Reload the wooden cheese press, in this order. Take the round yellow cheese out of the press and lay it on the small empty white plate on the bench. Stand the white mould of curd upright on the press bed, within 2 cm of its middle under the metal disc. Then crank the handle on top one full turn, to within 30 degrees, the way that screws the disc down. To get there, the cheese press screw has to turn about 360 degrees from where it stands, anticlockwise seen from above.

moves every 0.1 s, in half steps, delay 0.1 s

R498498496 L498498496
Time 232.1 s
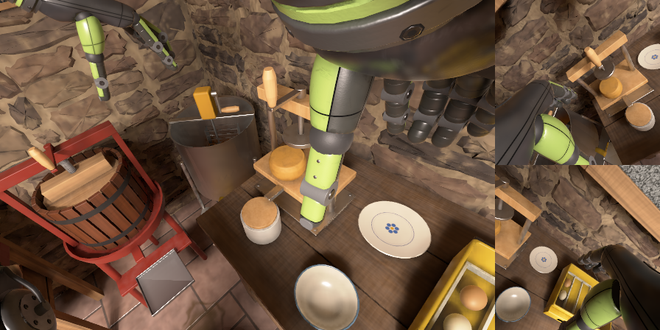C545 R519535280500600501577499564096t515488623i521606624m504606625r487607622l472604602e525517199 L451536340500600500424500435096t515512623i521394624m504394625r487393622l472396602e371528310

Lt500501499i500498499
Lt500508497i500491496m500495498r500498499
R501498496 L501496496t499515492i500484491m500490494r500492495l499495497
Lt501520487i500479485m500482487r500485490l499489492
Lt501517487i500484488m500482486r500483488l498483485
Lt500510491i500490490
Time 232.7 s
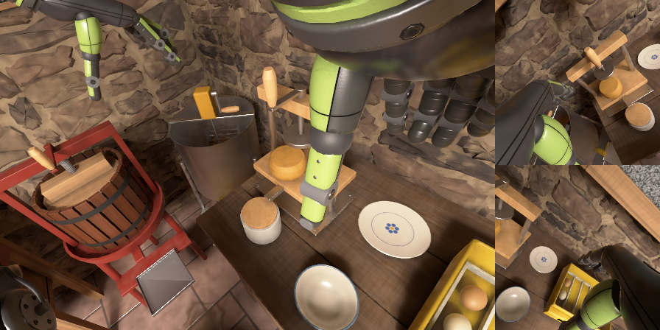C545 R519535280500600501577499564096t515488623i521606624m504606625r487607622l472604602e525517199 L451535340500600500424500435096t515526616i521380618m504383619r487385617l471391599e371528310

Li500495494m500493494r500492494
Lt499501498m500497498r500494495l500496495
Lt500499501i500501501m500500501r500498499l500498498
L497510500501498496500t500495504i500504504m500505504r500504504l501501501
L496530507502494486500t500495505m500505504
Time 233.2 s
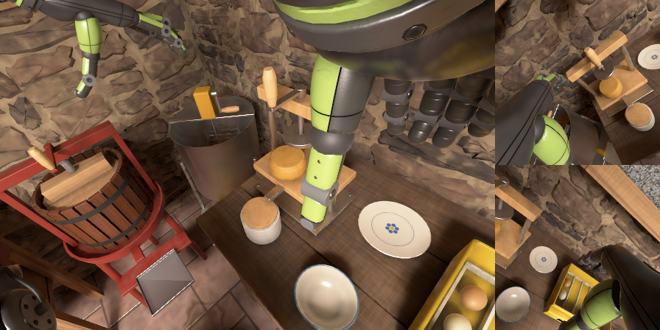C545 R519535280500600501577500564096t515488623i521606624m504606625r487607622l472604602e525517199 L451535340500600500424500435096t515536607i521371607m504370609r487370606l470378588e371528310

L492554517502490477500t500496503i500501500m500501500r500504503
L491574524502486469500t500494504i500503502m500501501
L498590528502482463500t500499501m500502502
L512600528501480460500t500497501i500503502m500502501
R501498496 L526604527501480460500t500489506i500507504m500505502
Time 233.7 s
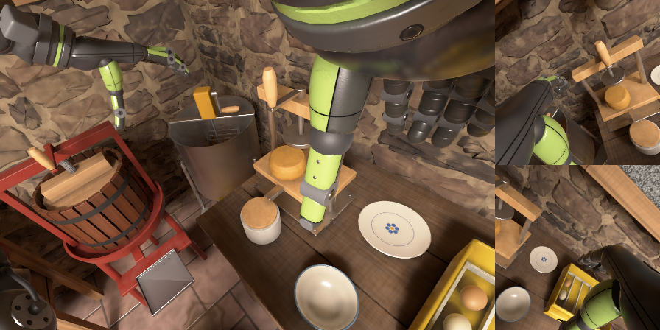C545 R519535281500600501577499564096t515488623i521606624m504606625r487607622l472604602e525517199 L451552346523597503433518428096t515528613i521376612m504375612r487375610l471380589e360550318

L538604527500478459500t500499500i500501500m500501500
L543604527497474459500t500496502i500502501m500501501e535686521
L545604528496472461500t500493503i500504502m500502501
L543606524493470461500t500492504i500504502
L544608517492468459500t500509496i500495498m500498500
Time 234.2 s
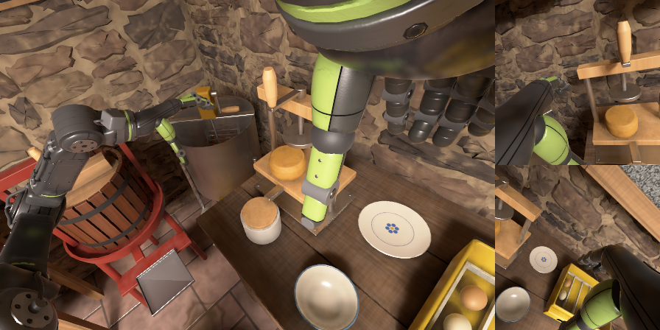C545 R519535281500600501577500564096t515488623i521606624m504606625r487607622l472604602e525518198 L463580355558581511462538416096t515522617i521381614m504378614r487376610l471380589e365597326

L549606513489462462500t500512494i500494498e552634456
L557602509485456467500i500495498e581626455
L568592506482450472500e615614459
L578580502478446480500
L578566499474446484500
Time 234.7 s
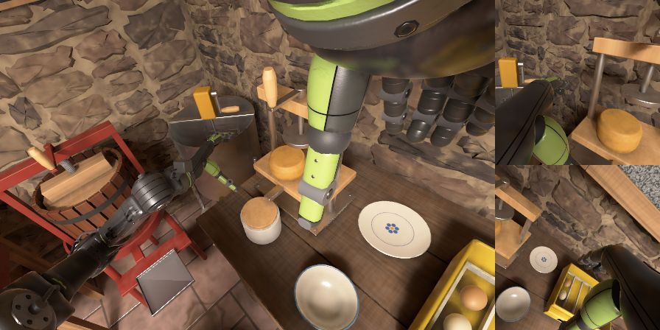C545 R519534280500600501577499564096t515488623i521606624m504606625r487607622l472604602e525517199 L479607360576559527509531405096t515530613i521377613m504376614r487376610l471380589e384633314

L572554499474448490500
L557544501476452494500
L541532503479460496500
L524518503486474498500
L510506501
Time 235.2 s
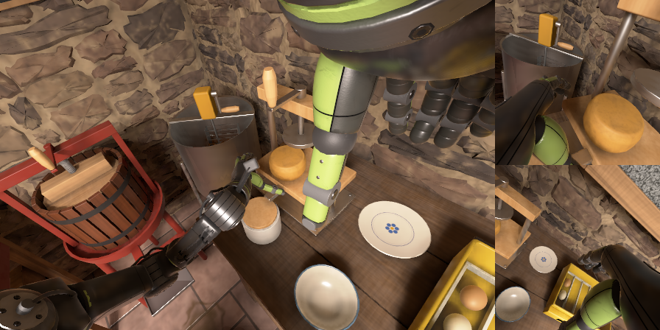C545 R519535280500600501577500564096t515488623i521606624m504606625r487607622l472604602e525517199 L496621361566560545553506415096t515530613i521377613m504376614r487376610l471380589e420644305

hold
hold
hold
hold
hold
L498496496
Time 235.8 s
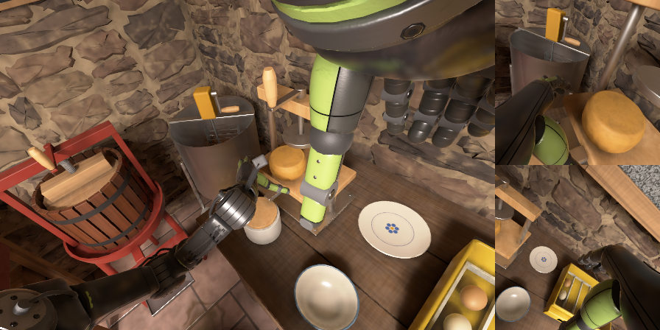C545 R519535280500600501577499564096t515488623i521606624m504606625r487607622l472604602e525517199 L498622362564561547557504418096t515530613i521377613m504376614r487376610l471380589e424644305

hold
hold
L501496499
L513496507
L527494517
L539494528e532478516
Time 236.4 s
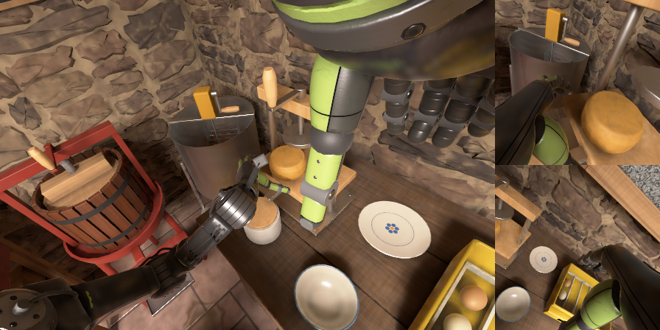C545 R519535280500600501577499564096t515488623i521606624m504606625r487607622l472604602e525517199 L499622363564561547557504418096t515530613i521377613m504376614r487376610l471380589e425643305

L544496532e535476519
L541498530e533480512
L535504521500500500500e528484505
L526504516e521488504
L517504511e514492502
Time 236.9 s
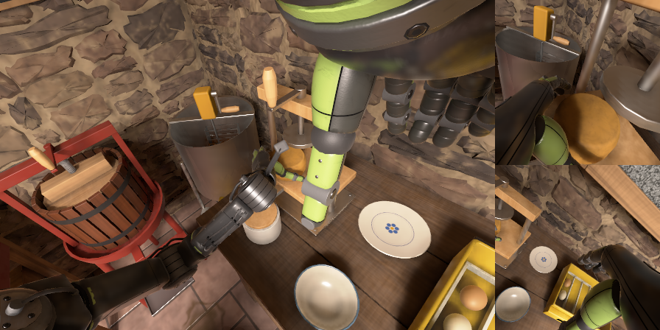C545 R519535281500600501577500564096t515488623i521606624m504606625r487607622l472604602e525517199 L510622371564562547557504418096t515530613i521377613m504376614r487376610l471380589e433638308

L507502504e509496503
L501498499
hold
Lt500496503i500507505m500506505r500506505l501504504
Lt500489507i500513509m500512509r500513509l501510509
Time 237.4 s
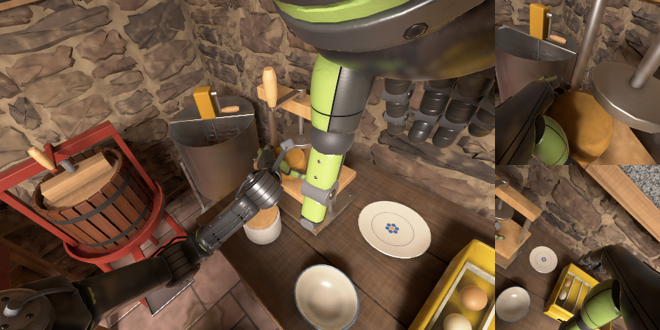C545 R519535280500600501577500564096t515488623i521606624m504606625r487607622l472604602e525517199 L512622372564561547557504418096t515530613i521377613m504376614r487376610l471380589e435637308

Lt500488507i500513509m500513509r500513508l501510509
Li500502501m500514507r500514507l500511508
Li499497497m500514503r500512504l500510507
Lt500498501i499497496m500513501r500511502l500511507
Lt500495503m500498500r500513500
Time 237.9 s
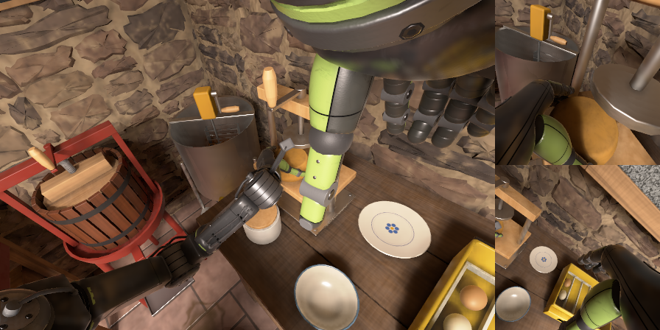C545 R519535280500600501577499564096t515488623i521606624m504606625r487607622l472604602e525517199 L512622373563561547557504418096t515517620i521384620m504396625r487397622l472396602e435637308

Lt500499499i500514506m500501501r500502500l500503501
Lt501487502i500521509m500505501
Lt501475504i499526509m500511501r500502501
Lt501473504i499520505r500505501
Lt501472504i499520505m500510500l501501501
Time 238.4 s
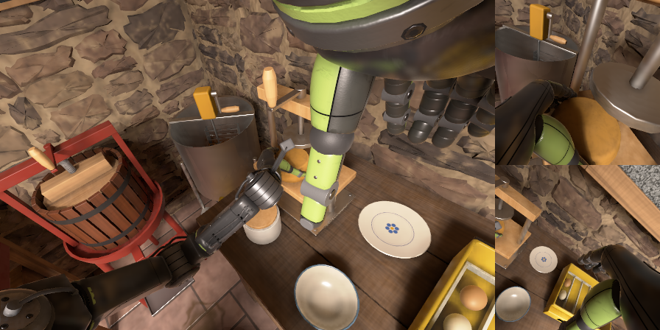C545 R519535280500600501577500564096t515488623i521606624m504606625r487607622l472604602e525517199 L512622372564561547557504418096t515514621i521394624m504398626r487401622l472401605e435637308

Lt500470503m500510500
L500498500t499472502i499522505m500512500
Lt499473502i499524506
L499496499
L498488490
L499476477500504500500
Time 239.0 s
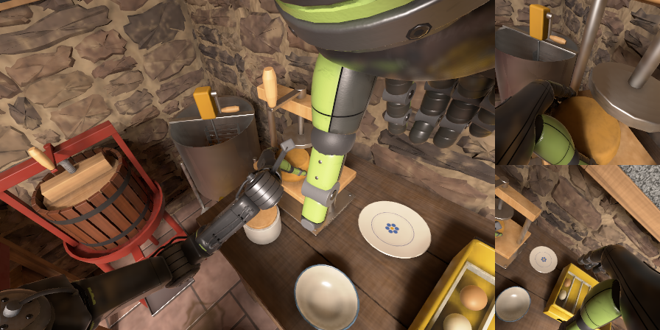C545 R519535280500600501577500564096t515488623i521606624m504606625r487607622l472604602e525517199 L512622372564561547557504418096t516511623i522390623m504397625r487401622l473402606e435637308

L500468456500510500500t497475502r501505501l500501500
L503468435500514500500
L511472415499518501500e504508487
L519476403499522501500i498525506m502514501e507508484
L529480401501526501500e509506484
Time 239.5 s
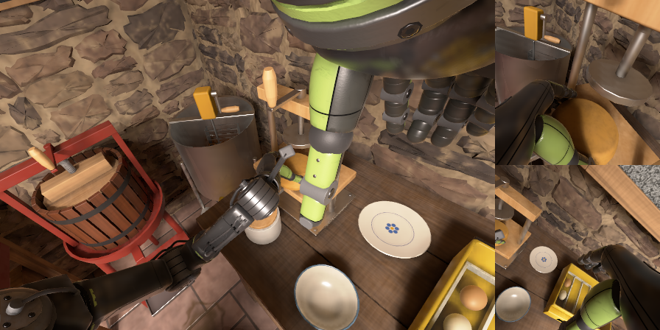C545 R519535281500600501577500564096t515488623i521606624m504606625r487607622l472604602e525517199 L513617359567562540548504412096t513511623i522392623m502397625r487400622l473403606e435639306

L541486404501528501500e508496500
L554494416500528500500t502476502i498523505e516490504
L563498430500528500500e520484508
L576506442500528500500e522480512
L583512458500528500500e523472519
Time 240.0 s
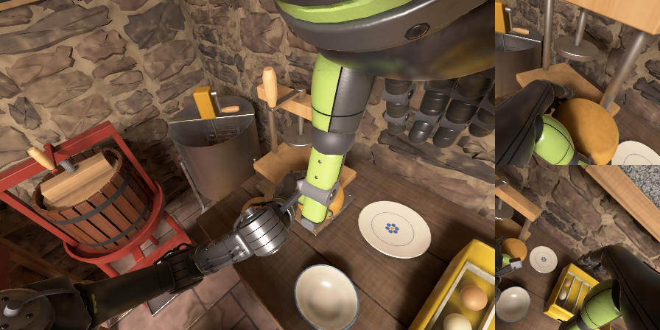C545 R519535280500600501577500564096t515488623i521606624m504606625r487607622l472604602e525517199 L526616335574563522525505403096t514511623i522393624m503397625r487400622l473403606e438638305

L591522473499530499500e522472520
L596528488498530496500e522466523
L596534502498530496500e523464522
L592538515498528496500i497522505m503515501e529468513
L586542523497526497500e534474502
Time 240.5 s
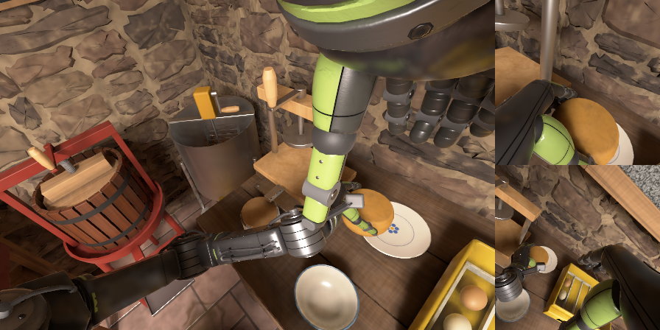C545 R519535280500600501577499564096t515488623i521606624m504606625r487607622l472604602e525517199 L555625328578563499495505400096t515510623i522393624m503397625r487400622l473403606e447628310

L577540526498524496500e537474496
L563536523498518496500e535474495
L550536520500514497500e534474493
L534534513500510497500
L520528511500506497500
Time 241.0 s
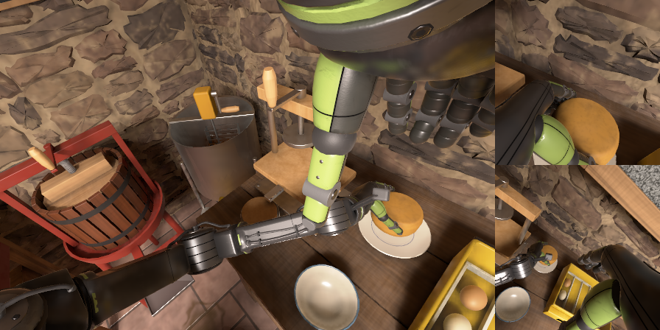C545 R519535280500600501577500564096t515488623i521606624m504606625r487607622l472604602e525517199 L573636333577562484477503403096t515510623i521392623m503397625r487400622l473403606e454623309

L507514507
Lt499477501
hold
hold
hold
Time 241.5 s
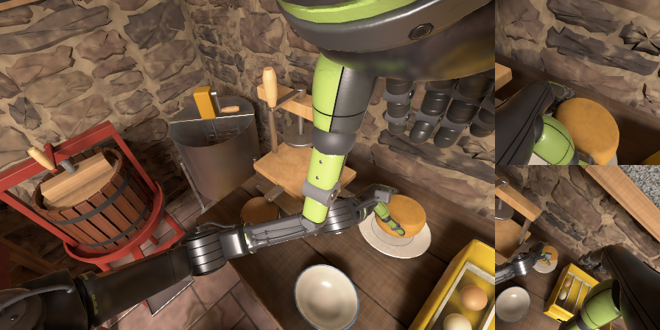C545 R519535280500600501577500564096t515488623i521606624m504606625r487607622l472604602e525517198 L576641335577562482474504403096t515510623i521392623m503396625r487400622l473403606e456622308

hold
L498510496
L498526496
L497536497t499479501i497523505r501506501
L499532499
L497526497
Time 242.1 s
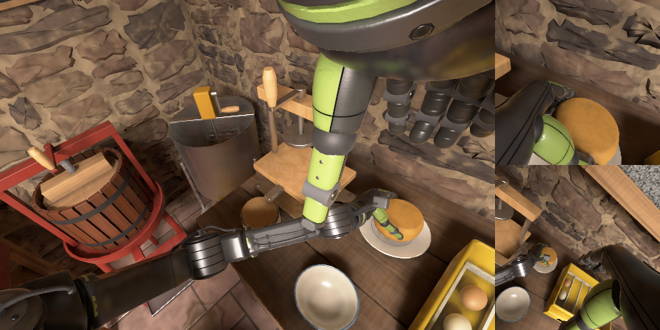C545 R519535280500600501577500564096t515488623i521606624m504606625r487607622l472604602e525517198 L576646334577561482474503403096t515510623i521392623m503396625r487400622l473403606e457624306

L497518497t499484502i498517505m502512501r501505501l500501501
L497510497t499495501i499506502m501504500r500502500l500500501
L497508497t500501500i500499500m500499500r500499500l500499500
Lt500503499i499495497m500497499r500497500l500497498
Lt501504499i499494496m500495498r500495500l500494497
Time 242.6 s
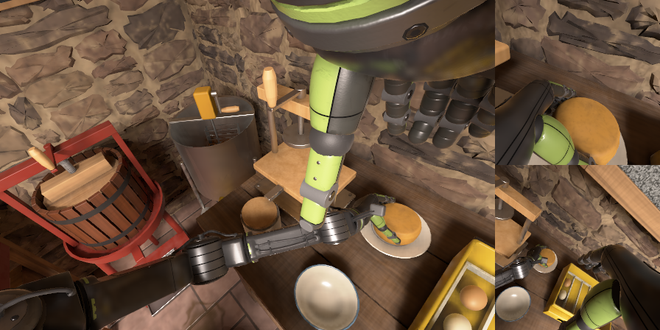C545 R519534280500600501577499564096t515488623i521606624m504606625r487607622l472604602e525517199 L576650334578561483475505403096t514512623i522390623m503395625r487399622l473404606e457625304

Lt501512494i499487490m500488493r500485494l500485491
Lt499511494i499487489m500490494l499482487
Lt500507496i500494494r501492495l499487491
Lt500501499i500503502r501497498
L496496499m501499500l500498499
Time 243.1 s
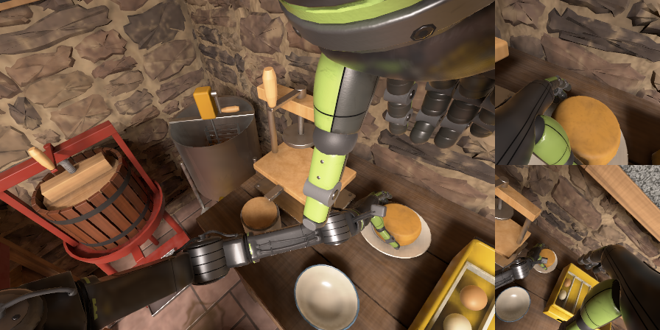C545 R519535280500600501577500564096t515488623i521606624m504606625r487607622l472604602e525517199 L577652334577561482475504403096t515524617i521377613m503383619r487384616l472387596e457625304

L496496499r500499499
Li500502501l500501501
hold
hold
L483482495t500507495i500491493m500491493r500492494l499495495
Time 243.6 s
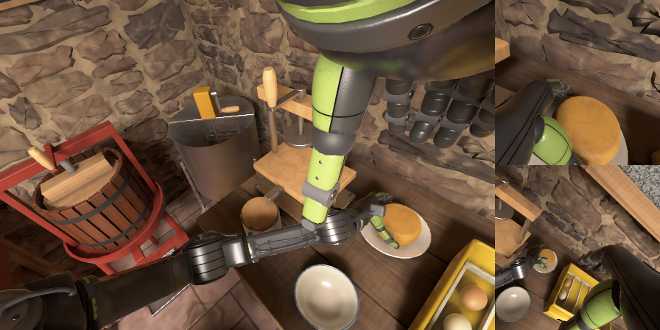C545 R519535280500600501577500564096t515488623i521606624m504606625r487607622l472604602e525517199 L576651334577561482475504403096t515523617i521383617m504382619r488383615l472386595e457625304

L467464488503498500500t500509493
L448458471503494500500t499506495r500492494e452528516
L435456453504490498500t500503497l499496496e446536507
L423458436506486497500e446544493
L418458426507484498500l499496496e451546482
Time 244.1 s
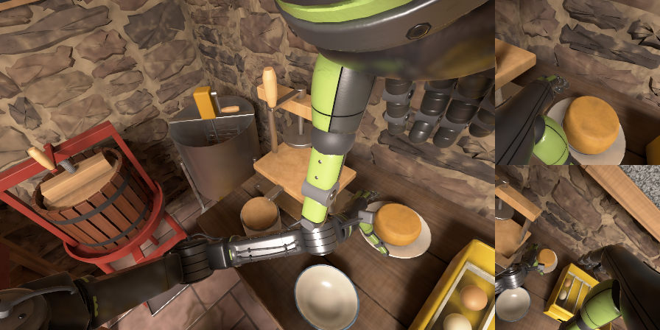C545 R519535280500600501577500564096t515488623i521606624m504606625r487607622l472604602e525517198 L561641325579561490482507402096t515532610i521374610m504373612r488373608l471382591e444634306

L411462425507482498500l499496496e454542479
L406462434508482497500e454538479
L405466452508484497500e451532485
L404470471508486497500e450524492
L401474489507486496500e441518502
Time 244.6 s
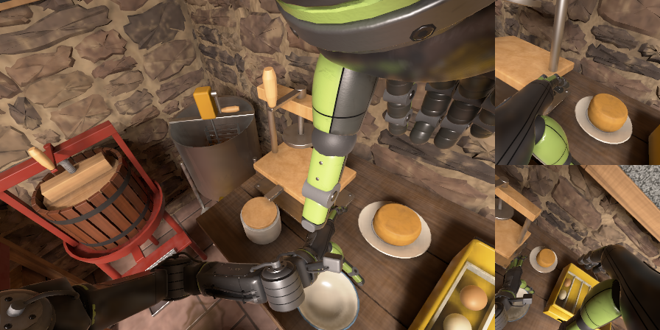C545 R519535280500600501577500564096t515488623i521606624m504606625r487607622l472604602e525517199 L538633311581559506497513401096t515532610i521374610m504373612r488373608l470378587e433642302

L398476506506488497500
L396480526506488497500
L394484540507490496500e403496525
L396488553505490494500e391484532
L403494560504492493500e386474531
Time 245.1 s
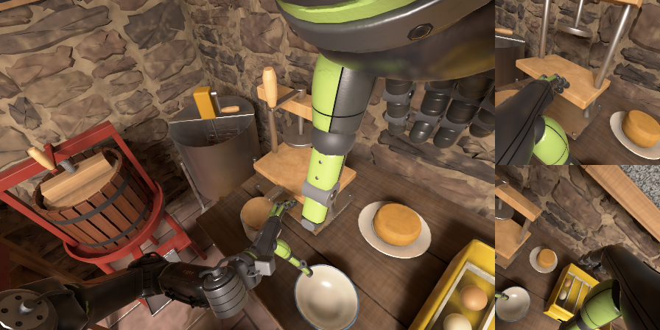C545 R519535280500600501577500564096t515488623i521606624m504606625r487607622l472604602e525517199 L510628318582555518509519402096t515533610i521374610m504373612r488373608l470378587e412645305

L416502558501494493500e390468524
L430508552501496493500e400462516
L445510544501496493500e417464510
L459512533500496494500e437468506
L476508516e466482501
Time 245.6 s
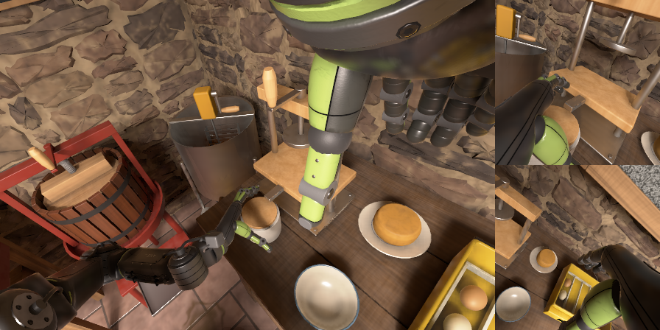C545 R519535281500600501577500564096t515488623i521606624m504606625r487607622l472604602e525517199 L491630333584549522515518403096t515533610i521374610m504373612r488373608l470378587e384636311

hold
L501498499500500500500
hold
L497500500
L483508509498500496500
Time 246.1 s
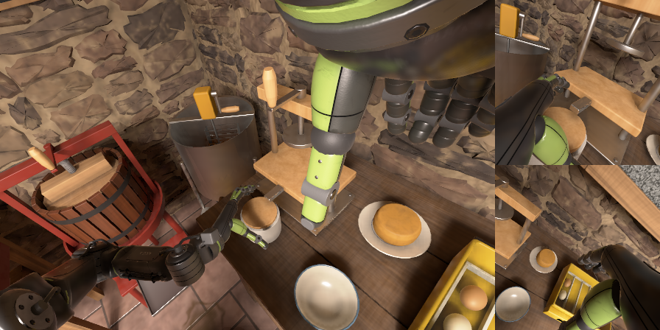C545 R519535280500600501577500564096t515488623i521606624m504606625r487607622l472604602e525517199 L489630334585548522515518403096t515533610i521374610m504373612r488373608l470378587e380634311

L471518519497500494500
L470530524495498490500
L472542524494498489500
L481552515493500488500e470494483
L492554509490500488500
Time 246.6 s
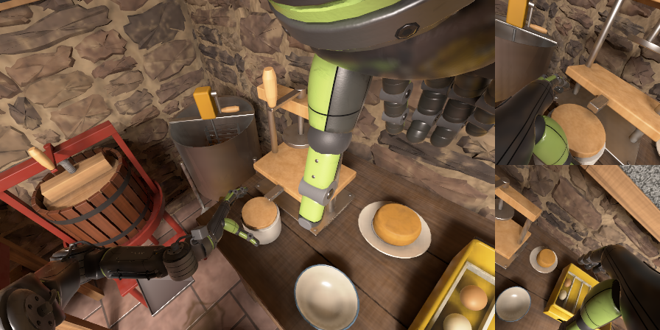C545 R519535281500600501577499564096t515488623i521606624m504606625r487607622l472604602e525517199 L483639340588543521517512402096t515533610i521374610m504373612r488373608l470378587e370630309

L504544504491500489500
L516532501496500493500
L521520501497500497500
L523510502
L516502501
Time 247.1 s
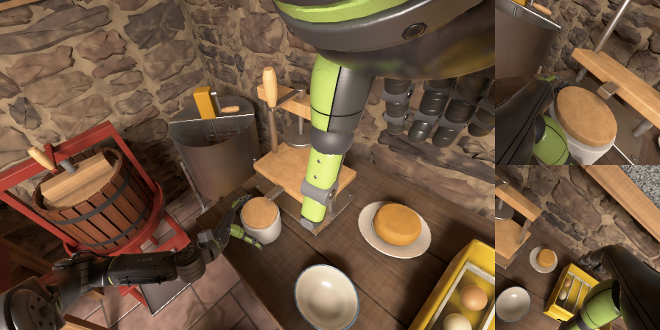C545 R519535280500600501577500564096t515488623i521606624m504606625r487607622l472604602e525518199 L486648342591537518517505402096t515533610i521374610m504373612r488373608l470378587e370634304

hold
hold
Lt500497503i500505505m500506505r500506505l502506506
Lt500490507i500511509m500512509r500512509l502511510
Lt500488508i500508506m500513509r500512509l501511510
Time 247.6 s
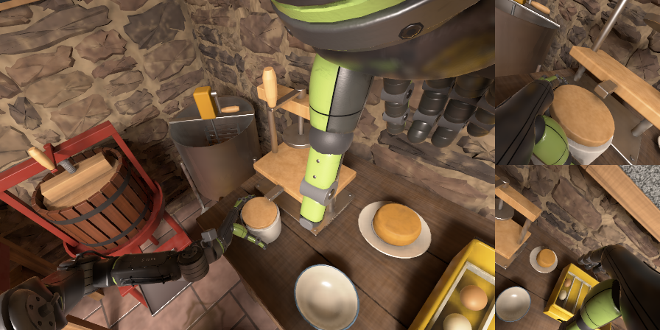C545 R519535280500600501577499564096t515488623i521606624m504606625r487607622l472604602e525517199 L488649342591538518517505402096t515531612i521375612m504377615r488376611l471381591e372635304

Li500499498m500513508r500512508l500510508
L501500496m500507503r500512506l500511508
Lt500497502m500500499r500503501l501509506
Lt500500501i500502501m500502500l500503502
Lt501498500i500508505m500505502l500495496
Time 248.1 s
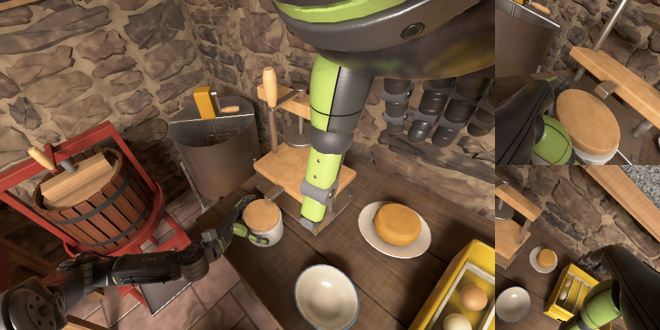C545 R519535280500600501577500564096t515488623i521606624m504606625r487607622l472604602e525517199 L488649342591538518517506402096t515519620i521376612m504387621r488389620l472398604e372635304

Lt501480504i499519510m500515505r500503501l500498499
Lt501471505i499520509m500517504
Li500515506r500503501
Lt500474504i500513505m500517502r500503501l500501501
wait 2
Li499513504m500516502
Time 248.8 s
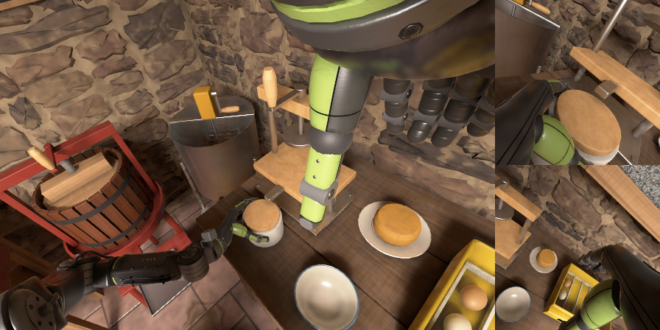C545 R519535280500600501577499564096t515488623i521606624m504606625r487607622l472604602e525517199 L487649342591537518517506402096t516513622i521388620m504390624r488391620l472398603e372635304

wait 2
L493492496
L484486493
L477482495
L474480498e475474509
L469482504
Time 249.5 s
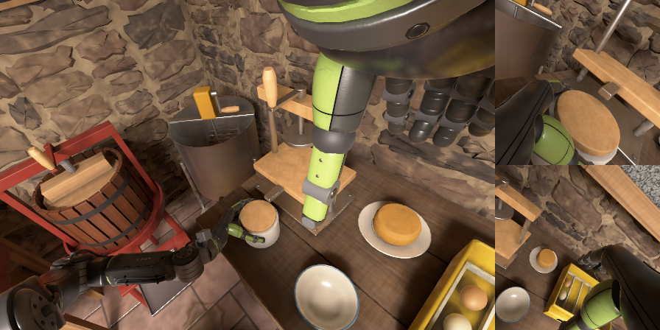C545 R519535281500600501577500564096t515488623i521606624m504606625r487607622l472604602e525517199 L483647342591538518517505402096t514513622i520388620m503390624r487391620l472398603e368632305

L464480510e466474498
L462474517t503474503i500512504m501518502r501504501e466478490
L465468520501498499500e471482490
L472460521501496499500e479484494
L479450519501496499500e485476508
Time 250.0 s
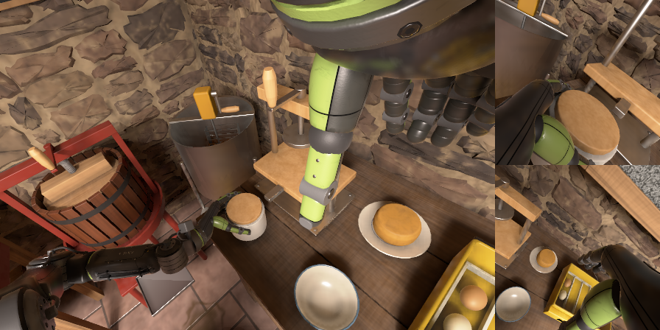C545 R519535281500600501577500564096t515488623i521606624m504606625r487607622l472604602e525517199 L475643346591538519518505402096t515512622i520387619m503389624r487390620l472398603e361627303

L486434517501494499500e491466524
L491424516501494499500e497462533
L496418513501492499500e503464535
L499420510501492499500e511470535
L504426507501492496500e517480532
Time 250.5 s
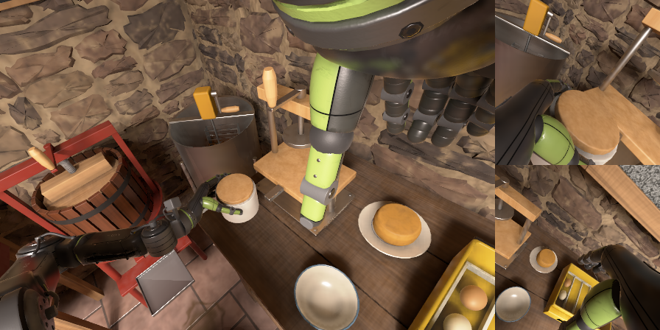C545 R519535281500600501577500564096t515488623i521606624m504606625r487607622l472604602e525517199 L472625351590537524524505403096t515512622i520387619m503389624r487390620l472398603e359618309

L510436507503492497500e524488530
L517446508501494499500
L523456511501496499500t501475502i499513504m503519502r501505502
L532468516501496499500
L539476520501494499500
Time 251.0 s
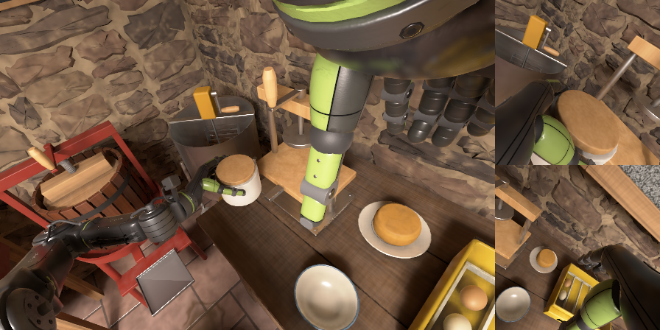C545 R519535281500600501577500564096t515488623i521606624m504606625r487607622l472604602e525517198 L476612355589535529529505405096t515512623i520387619m503389624r487390620l472398603e366617317

L549486524501494499500t500476502r501507502
L553492525501496499500e570532513
L550496525501498499500e563522512
L545498523501498499500e553516508
L536498517e543512504
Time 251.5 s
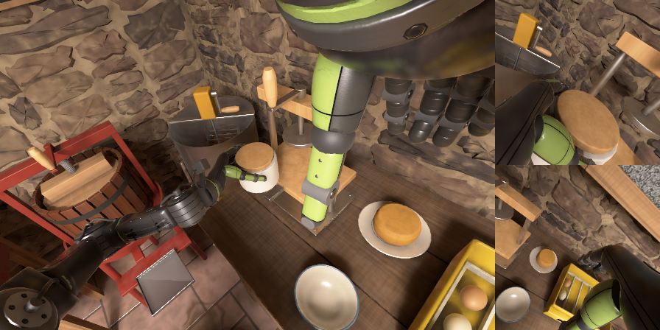C545 R519535281500600501577500564096t515488623i521606624m504606625r487607622l472604602e525517198 L489610363588535533533505406096t515512623i520386619m503389624r487390620l472398603e384625321

L527496512e533508503
L514496505e519504504
Lt499477502e507502501
hold
hold
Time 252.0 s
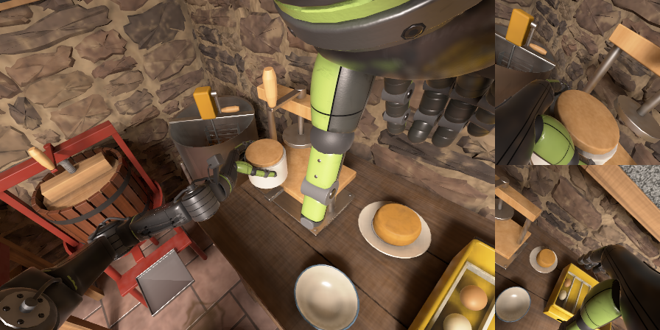C545 R519535281500600501577500564096t515488623i521606624m504606625r487607622l472604602e525517198 L495611365588534533533505406096t515512623i520386619m503389624r487390620l472398603e391627322

hold
hold
L501494496
Li500513504m503520502r502508502
hold
L498494496
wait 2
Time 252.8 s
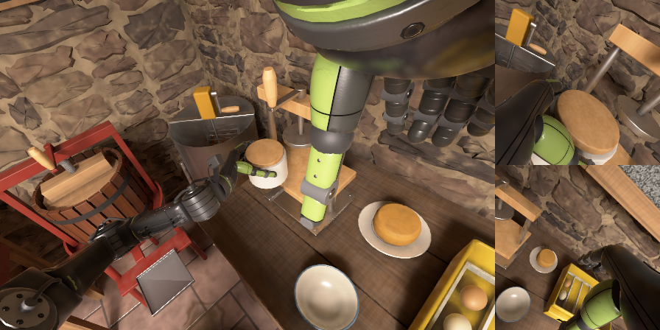C545 R519535281500600501577500564096t515488623i521606624m504606625r487607622l472604602e525517198 L495611365588534533533505406096t514512623i520387619m503389624r487390620l472398603e391628322

L513502501
L527510506
L533512506
L530510506e530506500
L526504505e527504501
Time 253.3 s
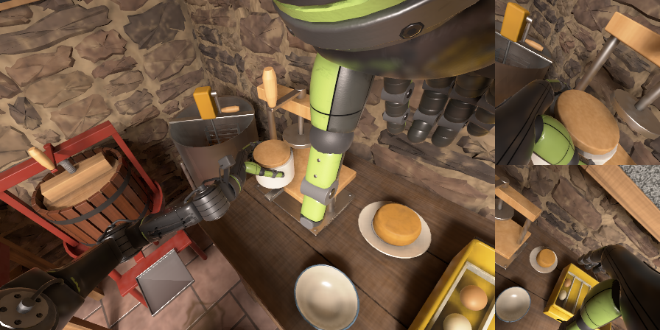C545 R519535281500600501577500564096t515488623i521606624m504606625r487607622l472604602e525517198 L502615368588534533533505406096t514512623i520387619m503389624r487390620l472398603e397630321

L524500503e527502501
L530498506e535502503
L540496510e544502503
L546494513e551500501
L546492513e550498500
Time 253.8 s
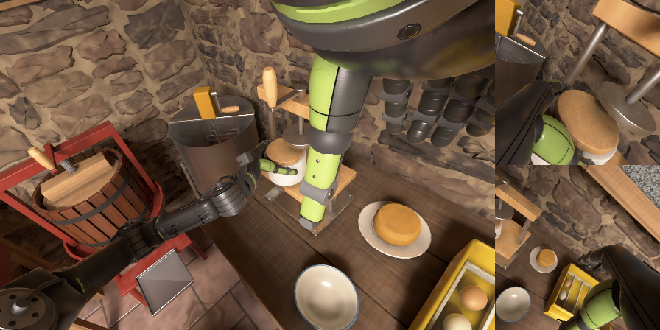C545 R519535281500600501577499564096t515488623i521606624m504606625r487607622l472604602e525517198 L510616371588534533533505406096t514512623i520387619m503389624r487390620l472398603e405631321

L538496509e542498501
L530498506e535498500
L524496506t500478502i498512504r501509503e530498500
L521498504e525496499
L511500500e515498498
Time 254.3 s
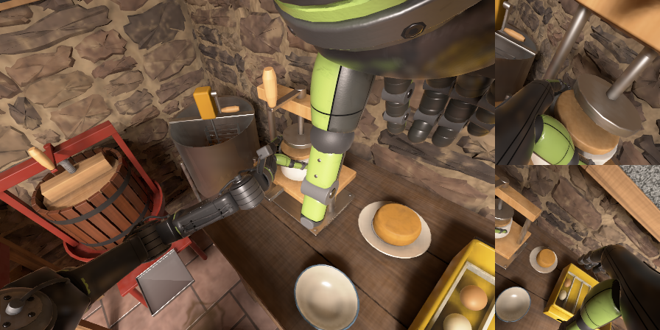C545 R519535281500600501577500564096t515488623i521606624m504606625r487607622l472604602e525517198 L520616374588534533533506406096t514512623i520387619m503389624r487390620l472398603e415631321

L506506497t499484502i499509503m502515502r501507502e507500498
L500506497t500495501i500503501m501505501r500502501
L498506496t500501500i499499500m500499500r500499499l500499499
Lt499503499i499497498m500497498r500497498l500497498
Lt499504499i499495497m500495497r500497498l500494496
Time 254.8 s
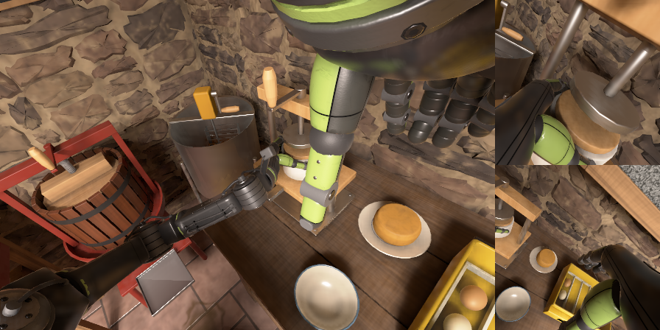C545 R519535280500600501577499564096t515488623i521606624m504606625r487607622l472604602e525517199 L521617374588534534533506406096t516514622i521384618m504387624r487389620l472397603e417630321

Lt499512494i499487489m500492493r500490493l500491493
Lt500512493i500487490r500493495l500491493
Lt499507495i501495496m500498497l500493494
Li501504503l500497498
L491496495t500499500i501508507
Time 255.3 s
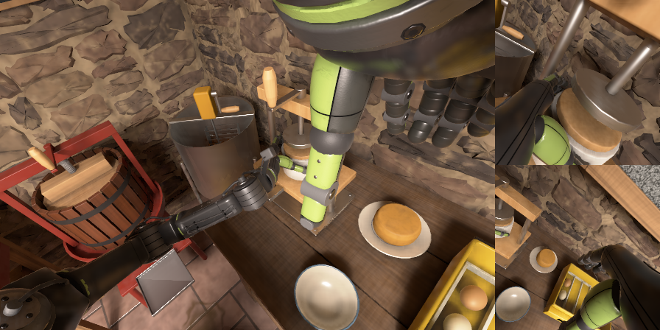C545 R519535280500600501577500564096t515488623i521606624m504606625r487607622l472604602e525517199 L521618374588534533533506406096t514526616i521372609m503380617r487380614l472385594e417631321

L476494488i500508507l500499500
L460486482
L448478476i500503502
L447466475501500499500t500493504i500512507m501512507r501512507l500511508
L452452475504500498500t500489507i500514508l500511508e459486511
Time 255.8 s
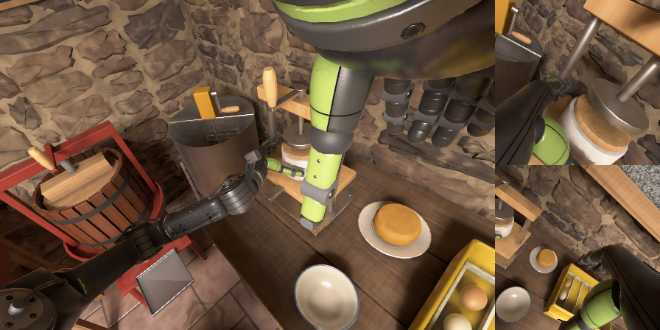C545 R519535280500600501577500564096t515488623i521606624m504606625r487607622l472604602e525517199 L512615370588534534534506406096t515525616i521382617m504381617r487381614l472385595e409631321

L459434473506500497500i500513507m500512506r500512506l500511507e469480515
L465416473507500496500t501494503i500514503m500511502r500511502l500510505e481476518
L471400473510502495500t500486503i500512501m500510501r500510501l500511505e494472521
L472392474511502494500i500513500m500514501r500513500l499512503e502468524
L475390474511502494500t500491501i500512500m500513500r500513500l499506501e512466525
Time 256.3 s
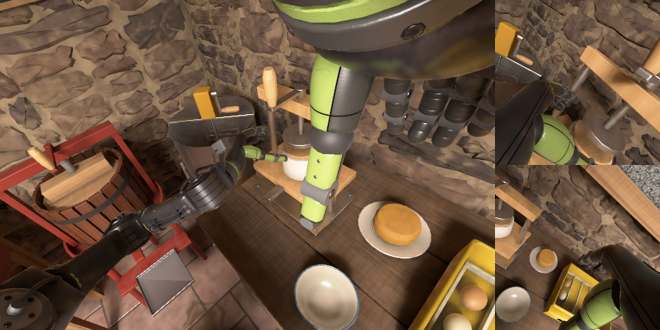C545 R519535280500600501577500564096t515488623i521606624m504606625r487607622l472604602e525517199 L501594364589528535533511406090t515507624i521405625m504401625r488401621l473409609e402626325

L479386475511502494500t500490500i500512500m500512500r500513500l500505500e522462526
L484388476510500495500t500488500i500505500m500510500r500506500e528460526
L485394478510500495500t500488500i500504500m500505500r500505500l500502500e532458524
L488402481508502494500t500499500m500501500r500504500e533460520
L492412485507502496500t501493500i500507500m500503500e532462519
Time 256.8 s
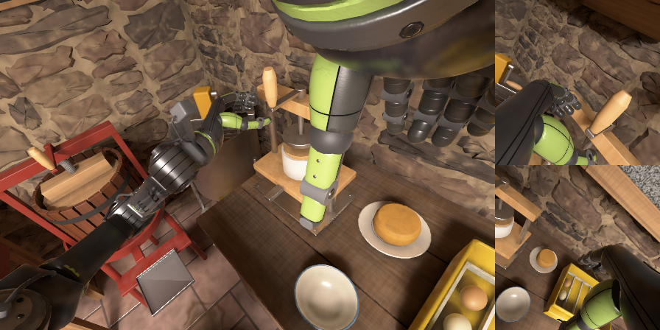C545 R519535280500600501577500564096t515488623i521606624m504606625r487607622l472604602e525517199 L496565358591520537534518408059t515491624i521418625m504417625r488416621l473416609e408615332

L500424489506500497500t500497500i500501500m500502500e534460516
L510440495504500498500t500491500i500503500m500502500
L513460498t500499500i500497500
L506482497501500499500t500501500
hold
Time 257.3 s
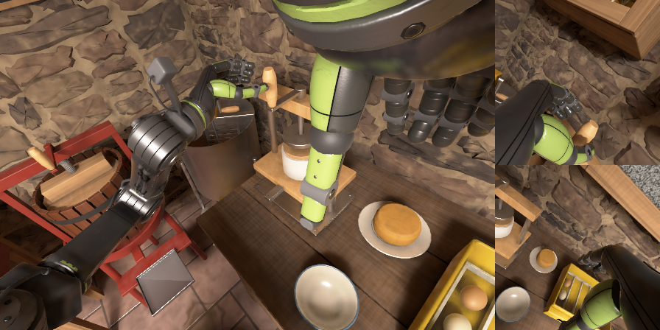C545 R519535280500600501577500564096t515488623i521606624m504606625r487607622l472604602e525517199 L497549357591518537533521408051t515485625i521420625m504419625r488418621l472416609e417606336

hold
hold
L516502504
L533506512
L544508514
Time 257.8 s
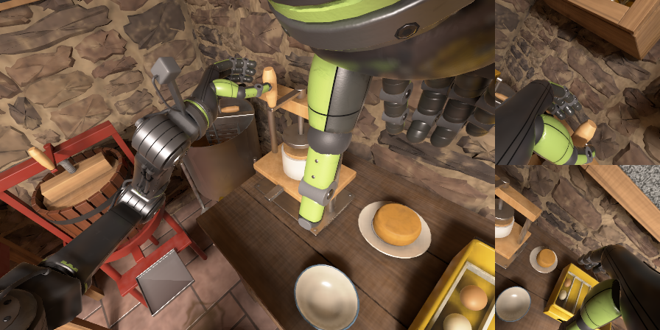C545 R518535280500600501577499564096t515488623i521606624m504606625r487607622l472604602e525517199 L499550358591517537534520408054t515487624i521419625m504419625r488418621l472416609e418606336

L549508515
L546508515
L542508514t500494500i500506500m500506500r500506500l500506500e520498497
L533506512t500488500i500512500m500512500r500512500l500513500
L526504505t500488500i500512500m500512500r500512500l500512500
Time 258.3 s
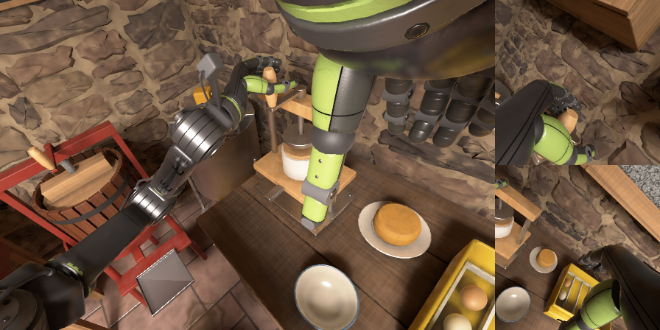C545 R519535280500600501577500564096t515488623i521606624m504606625r487607622l472604602e525517199 L511552363591517537534521408048t515485625i521422625m504422625r488422621l472420609e425607334

L525500488t500489500i500512500m500512500r500512500l500512500
L532498472t500490500i500505500m500505500r500507500l500505500
L548498463t500496500i500505500m500505500r500505500l500505500
L568498459t500496500i500501500m500504500r500503500l500503500
L580500470t500498499i500502500m500501500r500505500l500505500e564486478
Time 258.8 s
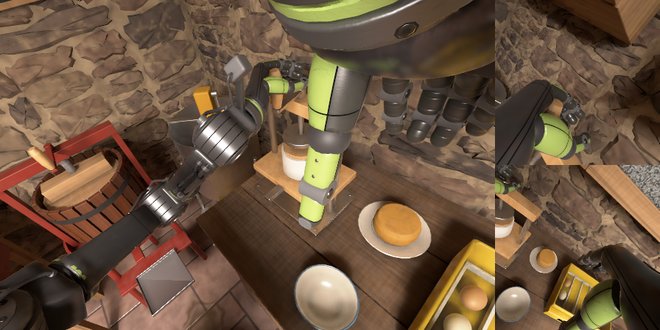C545 R519535281500600501577499564096t515488623i521606624m504606625r487607622l472604602e525517199 L521553358591517537534520408020t515470625i521435626m504436625r488436621l472434609e434607331

L586500484t500494498i500504499m500500499e559482478
L585500506t501492497i500506498m500500499e556478478
L581500524t501491497i500507498m500504499r500498500l500498500e550476478
L571500541e540472483
L561500555t499506502i500496501m500498501r500498500
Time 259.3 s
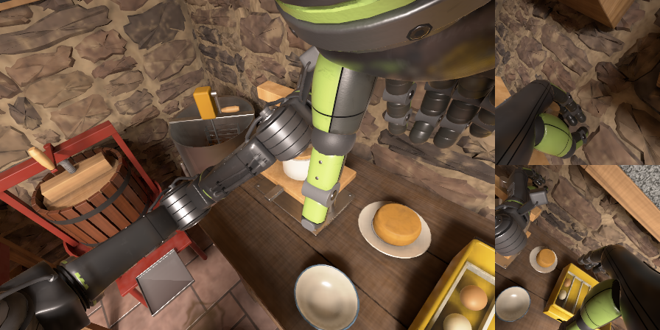C545 R519535280500600501577499564096t515488623i521606624m504606625r487607622l472604602e525517199 L544553360591517537534521408005t516460621i521442624m504439624r488439621l472437609e450602325

L545498566t499503502i500498501m500498501
L528500578500500500500t499506502i500497501m500499501r500505500l501505500
L507500592t500497500i500501500m500502500
L485502598t499502501i500499501m500501500r500499500l500499500
L465500593t499503501e477478522
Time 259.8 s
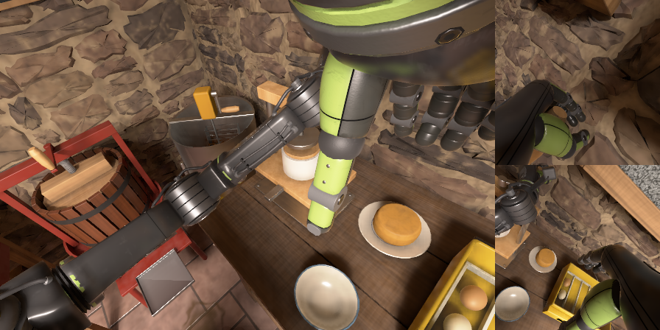C545 R520535280500600501577499564096t515488623i521606624m504606625r487607622l472604602e525517198 L555553379591517538534521408010t516465624i521440625m504439625r488442622l473440609e457593323

R496498499 L452498584
L440494570
R500498494 L430494555
R498498496 L419494540
L413494526
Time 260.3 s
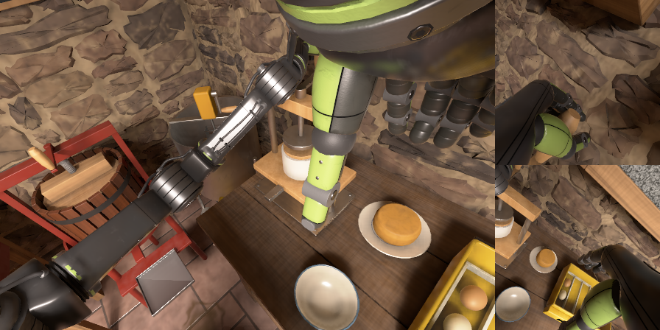C545 R519535280500600501577499564096t515488623i521606624m504606625r487607622l472604602e525517198 L541553399591517537533521408015t515469625i521439626m504439625r488438622l472436609e448591330

L408494507t500499500e423524529
L409496489e419524525
L417496469t500498500e423524518
L426494453e430524511
L438494437t500497499e439522506
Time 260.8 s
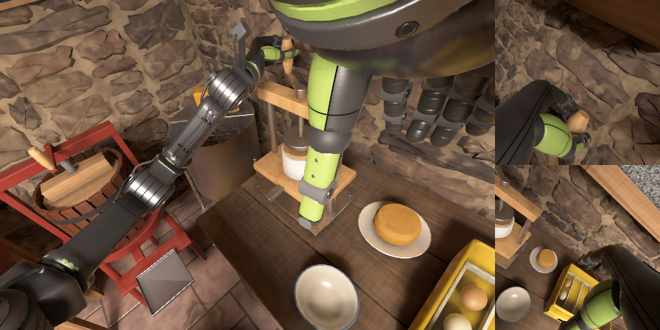C545 R519535281500600501577500564096t515488623i521606624m504606625r487607622l472604602e525517199 L518553397591517537534521408016t515470625i521438626m504439625r488438622l472436609e427598336

L453494421e453518503
L476494406i500506498e473516499
L491494401t500501500i500506498e493514496
L510494405l501501500e513508495
L524496413
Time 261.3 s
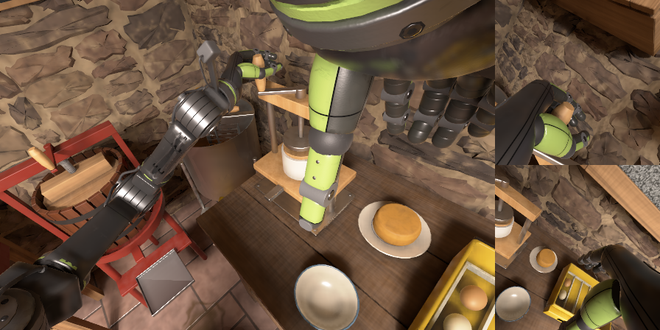C545 R519534280500600501577499564096t515488623i521606624m504606625r487607622l472604602e525517198 L508553376591517537534521408013t515467624i521439625m504439625r488438622l472436609e416603337

L533500430i500502500
L535500445t500507500i500494500m500493500r500494500l500493500
L531496461t500518500i500481500m500484500r500484500l501485501
L524496471t500527500i500470500m500478500r500478501l498476500
L514496483t500521500i500471499l500483499
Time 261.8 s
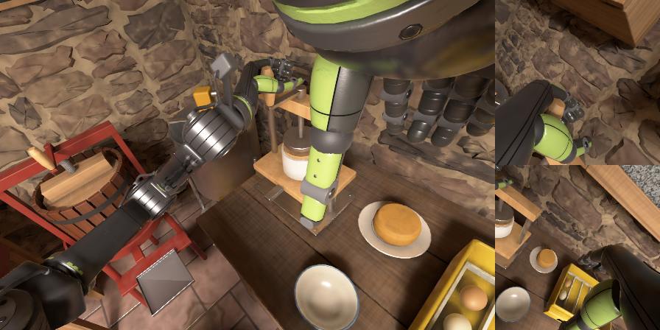C545 R519535281500600501577500564096t515488623i521606624m504606625r487607622l472604602e525517199 L516553362591517537533521408037t515479625i521427625m504428625r488427622l473425610e426604335

L505498491i500477497m500487500r500487499
Li500488498r500493499l502497499
Li500503501
L496496496t500505500i500505502m500494500r500494500l500495499
L478492488t500515499i500497502m500484500r500487500l499488495
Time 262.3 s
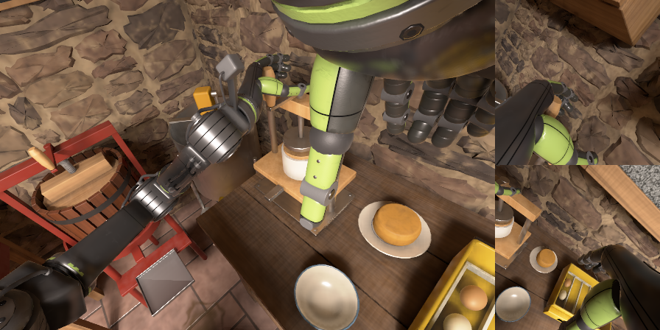C545 R519535281500600501577500564096t515488623i521606624m504606625r487607622l472604602e525517199 L517553361591517537533521408074t515496624i521403624m504411625r488410622l473410609e428604334

L457488482t500513499l500490496e469496510
L433484478i500496500r500492500l500492496e452494513
L416480479i500498500r500496500l500496498e442494512
L405478482i500498499e430494511
L401478489e421490508
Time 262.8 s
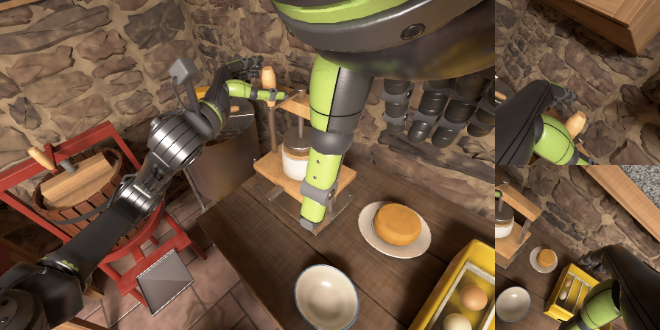C545 R519535280500600501577500564096t515488623i521606624m504606625r487607622l472604602e525517199 L501550357591517537533521408096t515510623i521397625m504396625r487396622l472397603e418603337

L408480496e415490506
L419484501500500500500e421490500
L434484504e429490497
L449488505
L472492501
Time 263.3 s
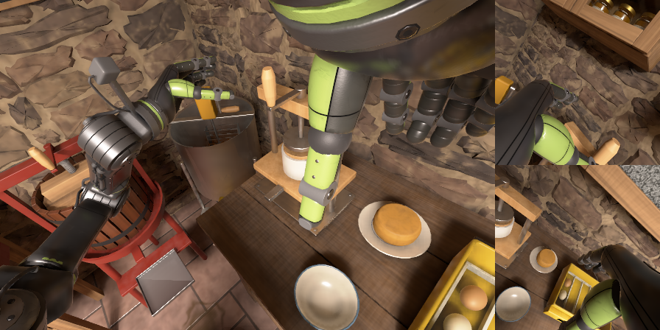C545 R519535281500600501577500564096t515488623i521606624m504606625r487607622l472604602e525517199 L478546357591517537533521408096t515510623i521400626m504395625r487395622l472397603e397600337

hold
hold
hold
hold
L498496496
hold
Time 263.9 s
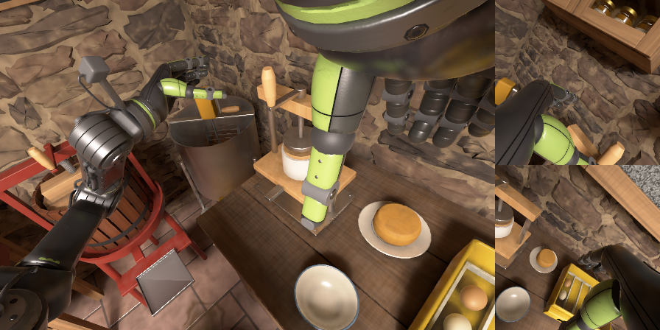C545 R519535281500600501577500564096t515488623i521606624m504606625r487607622l472604602e525518199 L476546358591517537533521408096t515510623i521400626m504395625r487395622l472397603e393600337

hold
hold
hold
hold
hold
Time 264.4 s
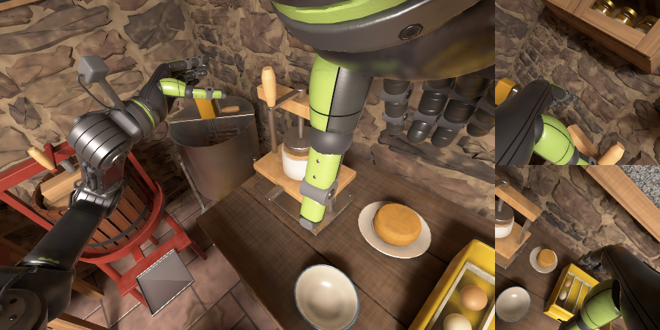C545 R519535281500600501577500564096t515488623i521606624m504606625r487607622l472604602e525517199 L476546358591517537533521408096t515510623i521400626m504395625r487395622l472397603e393600337

hold
hold
hold
hold
hold
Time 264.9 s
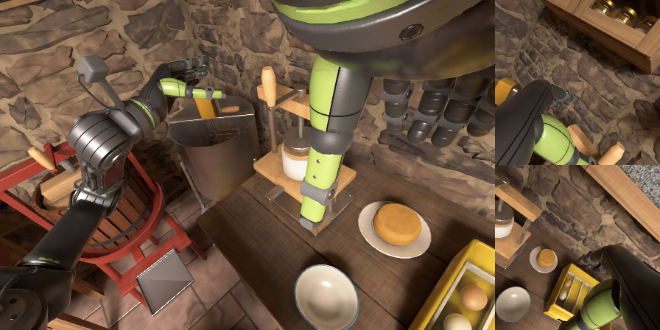C545 R519535281500600501577500564096t515488623i521606624m504606625r487607622l472604602e525517199 L476546358591517537533521408096t515510623i521400626m504395625r487395622l472397603e393600337

done
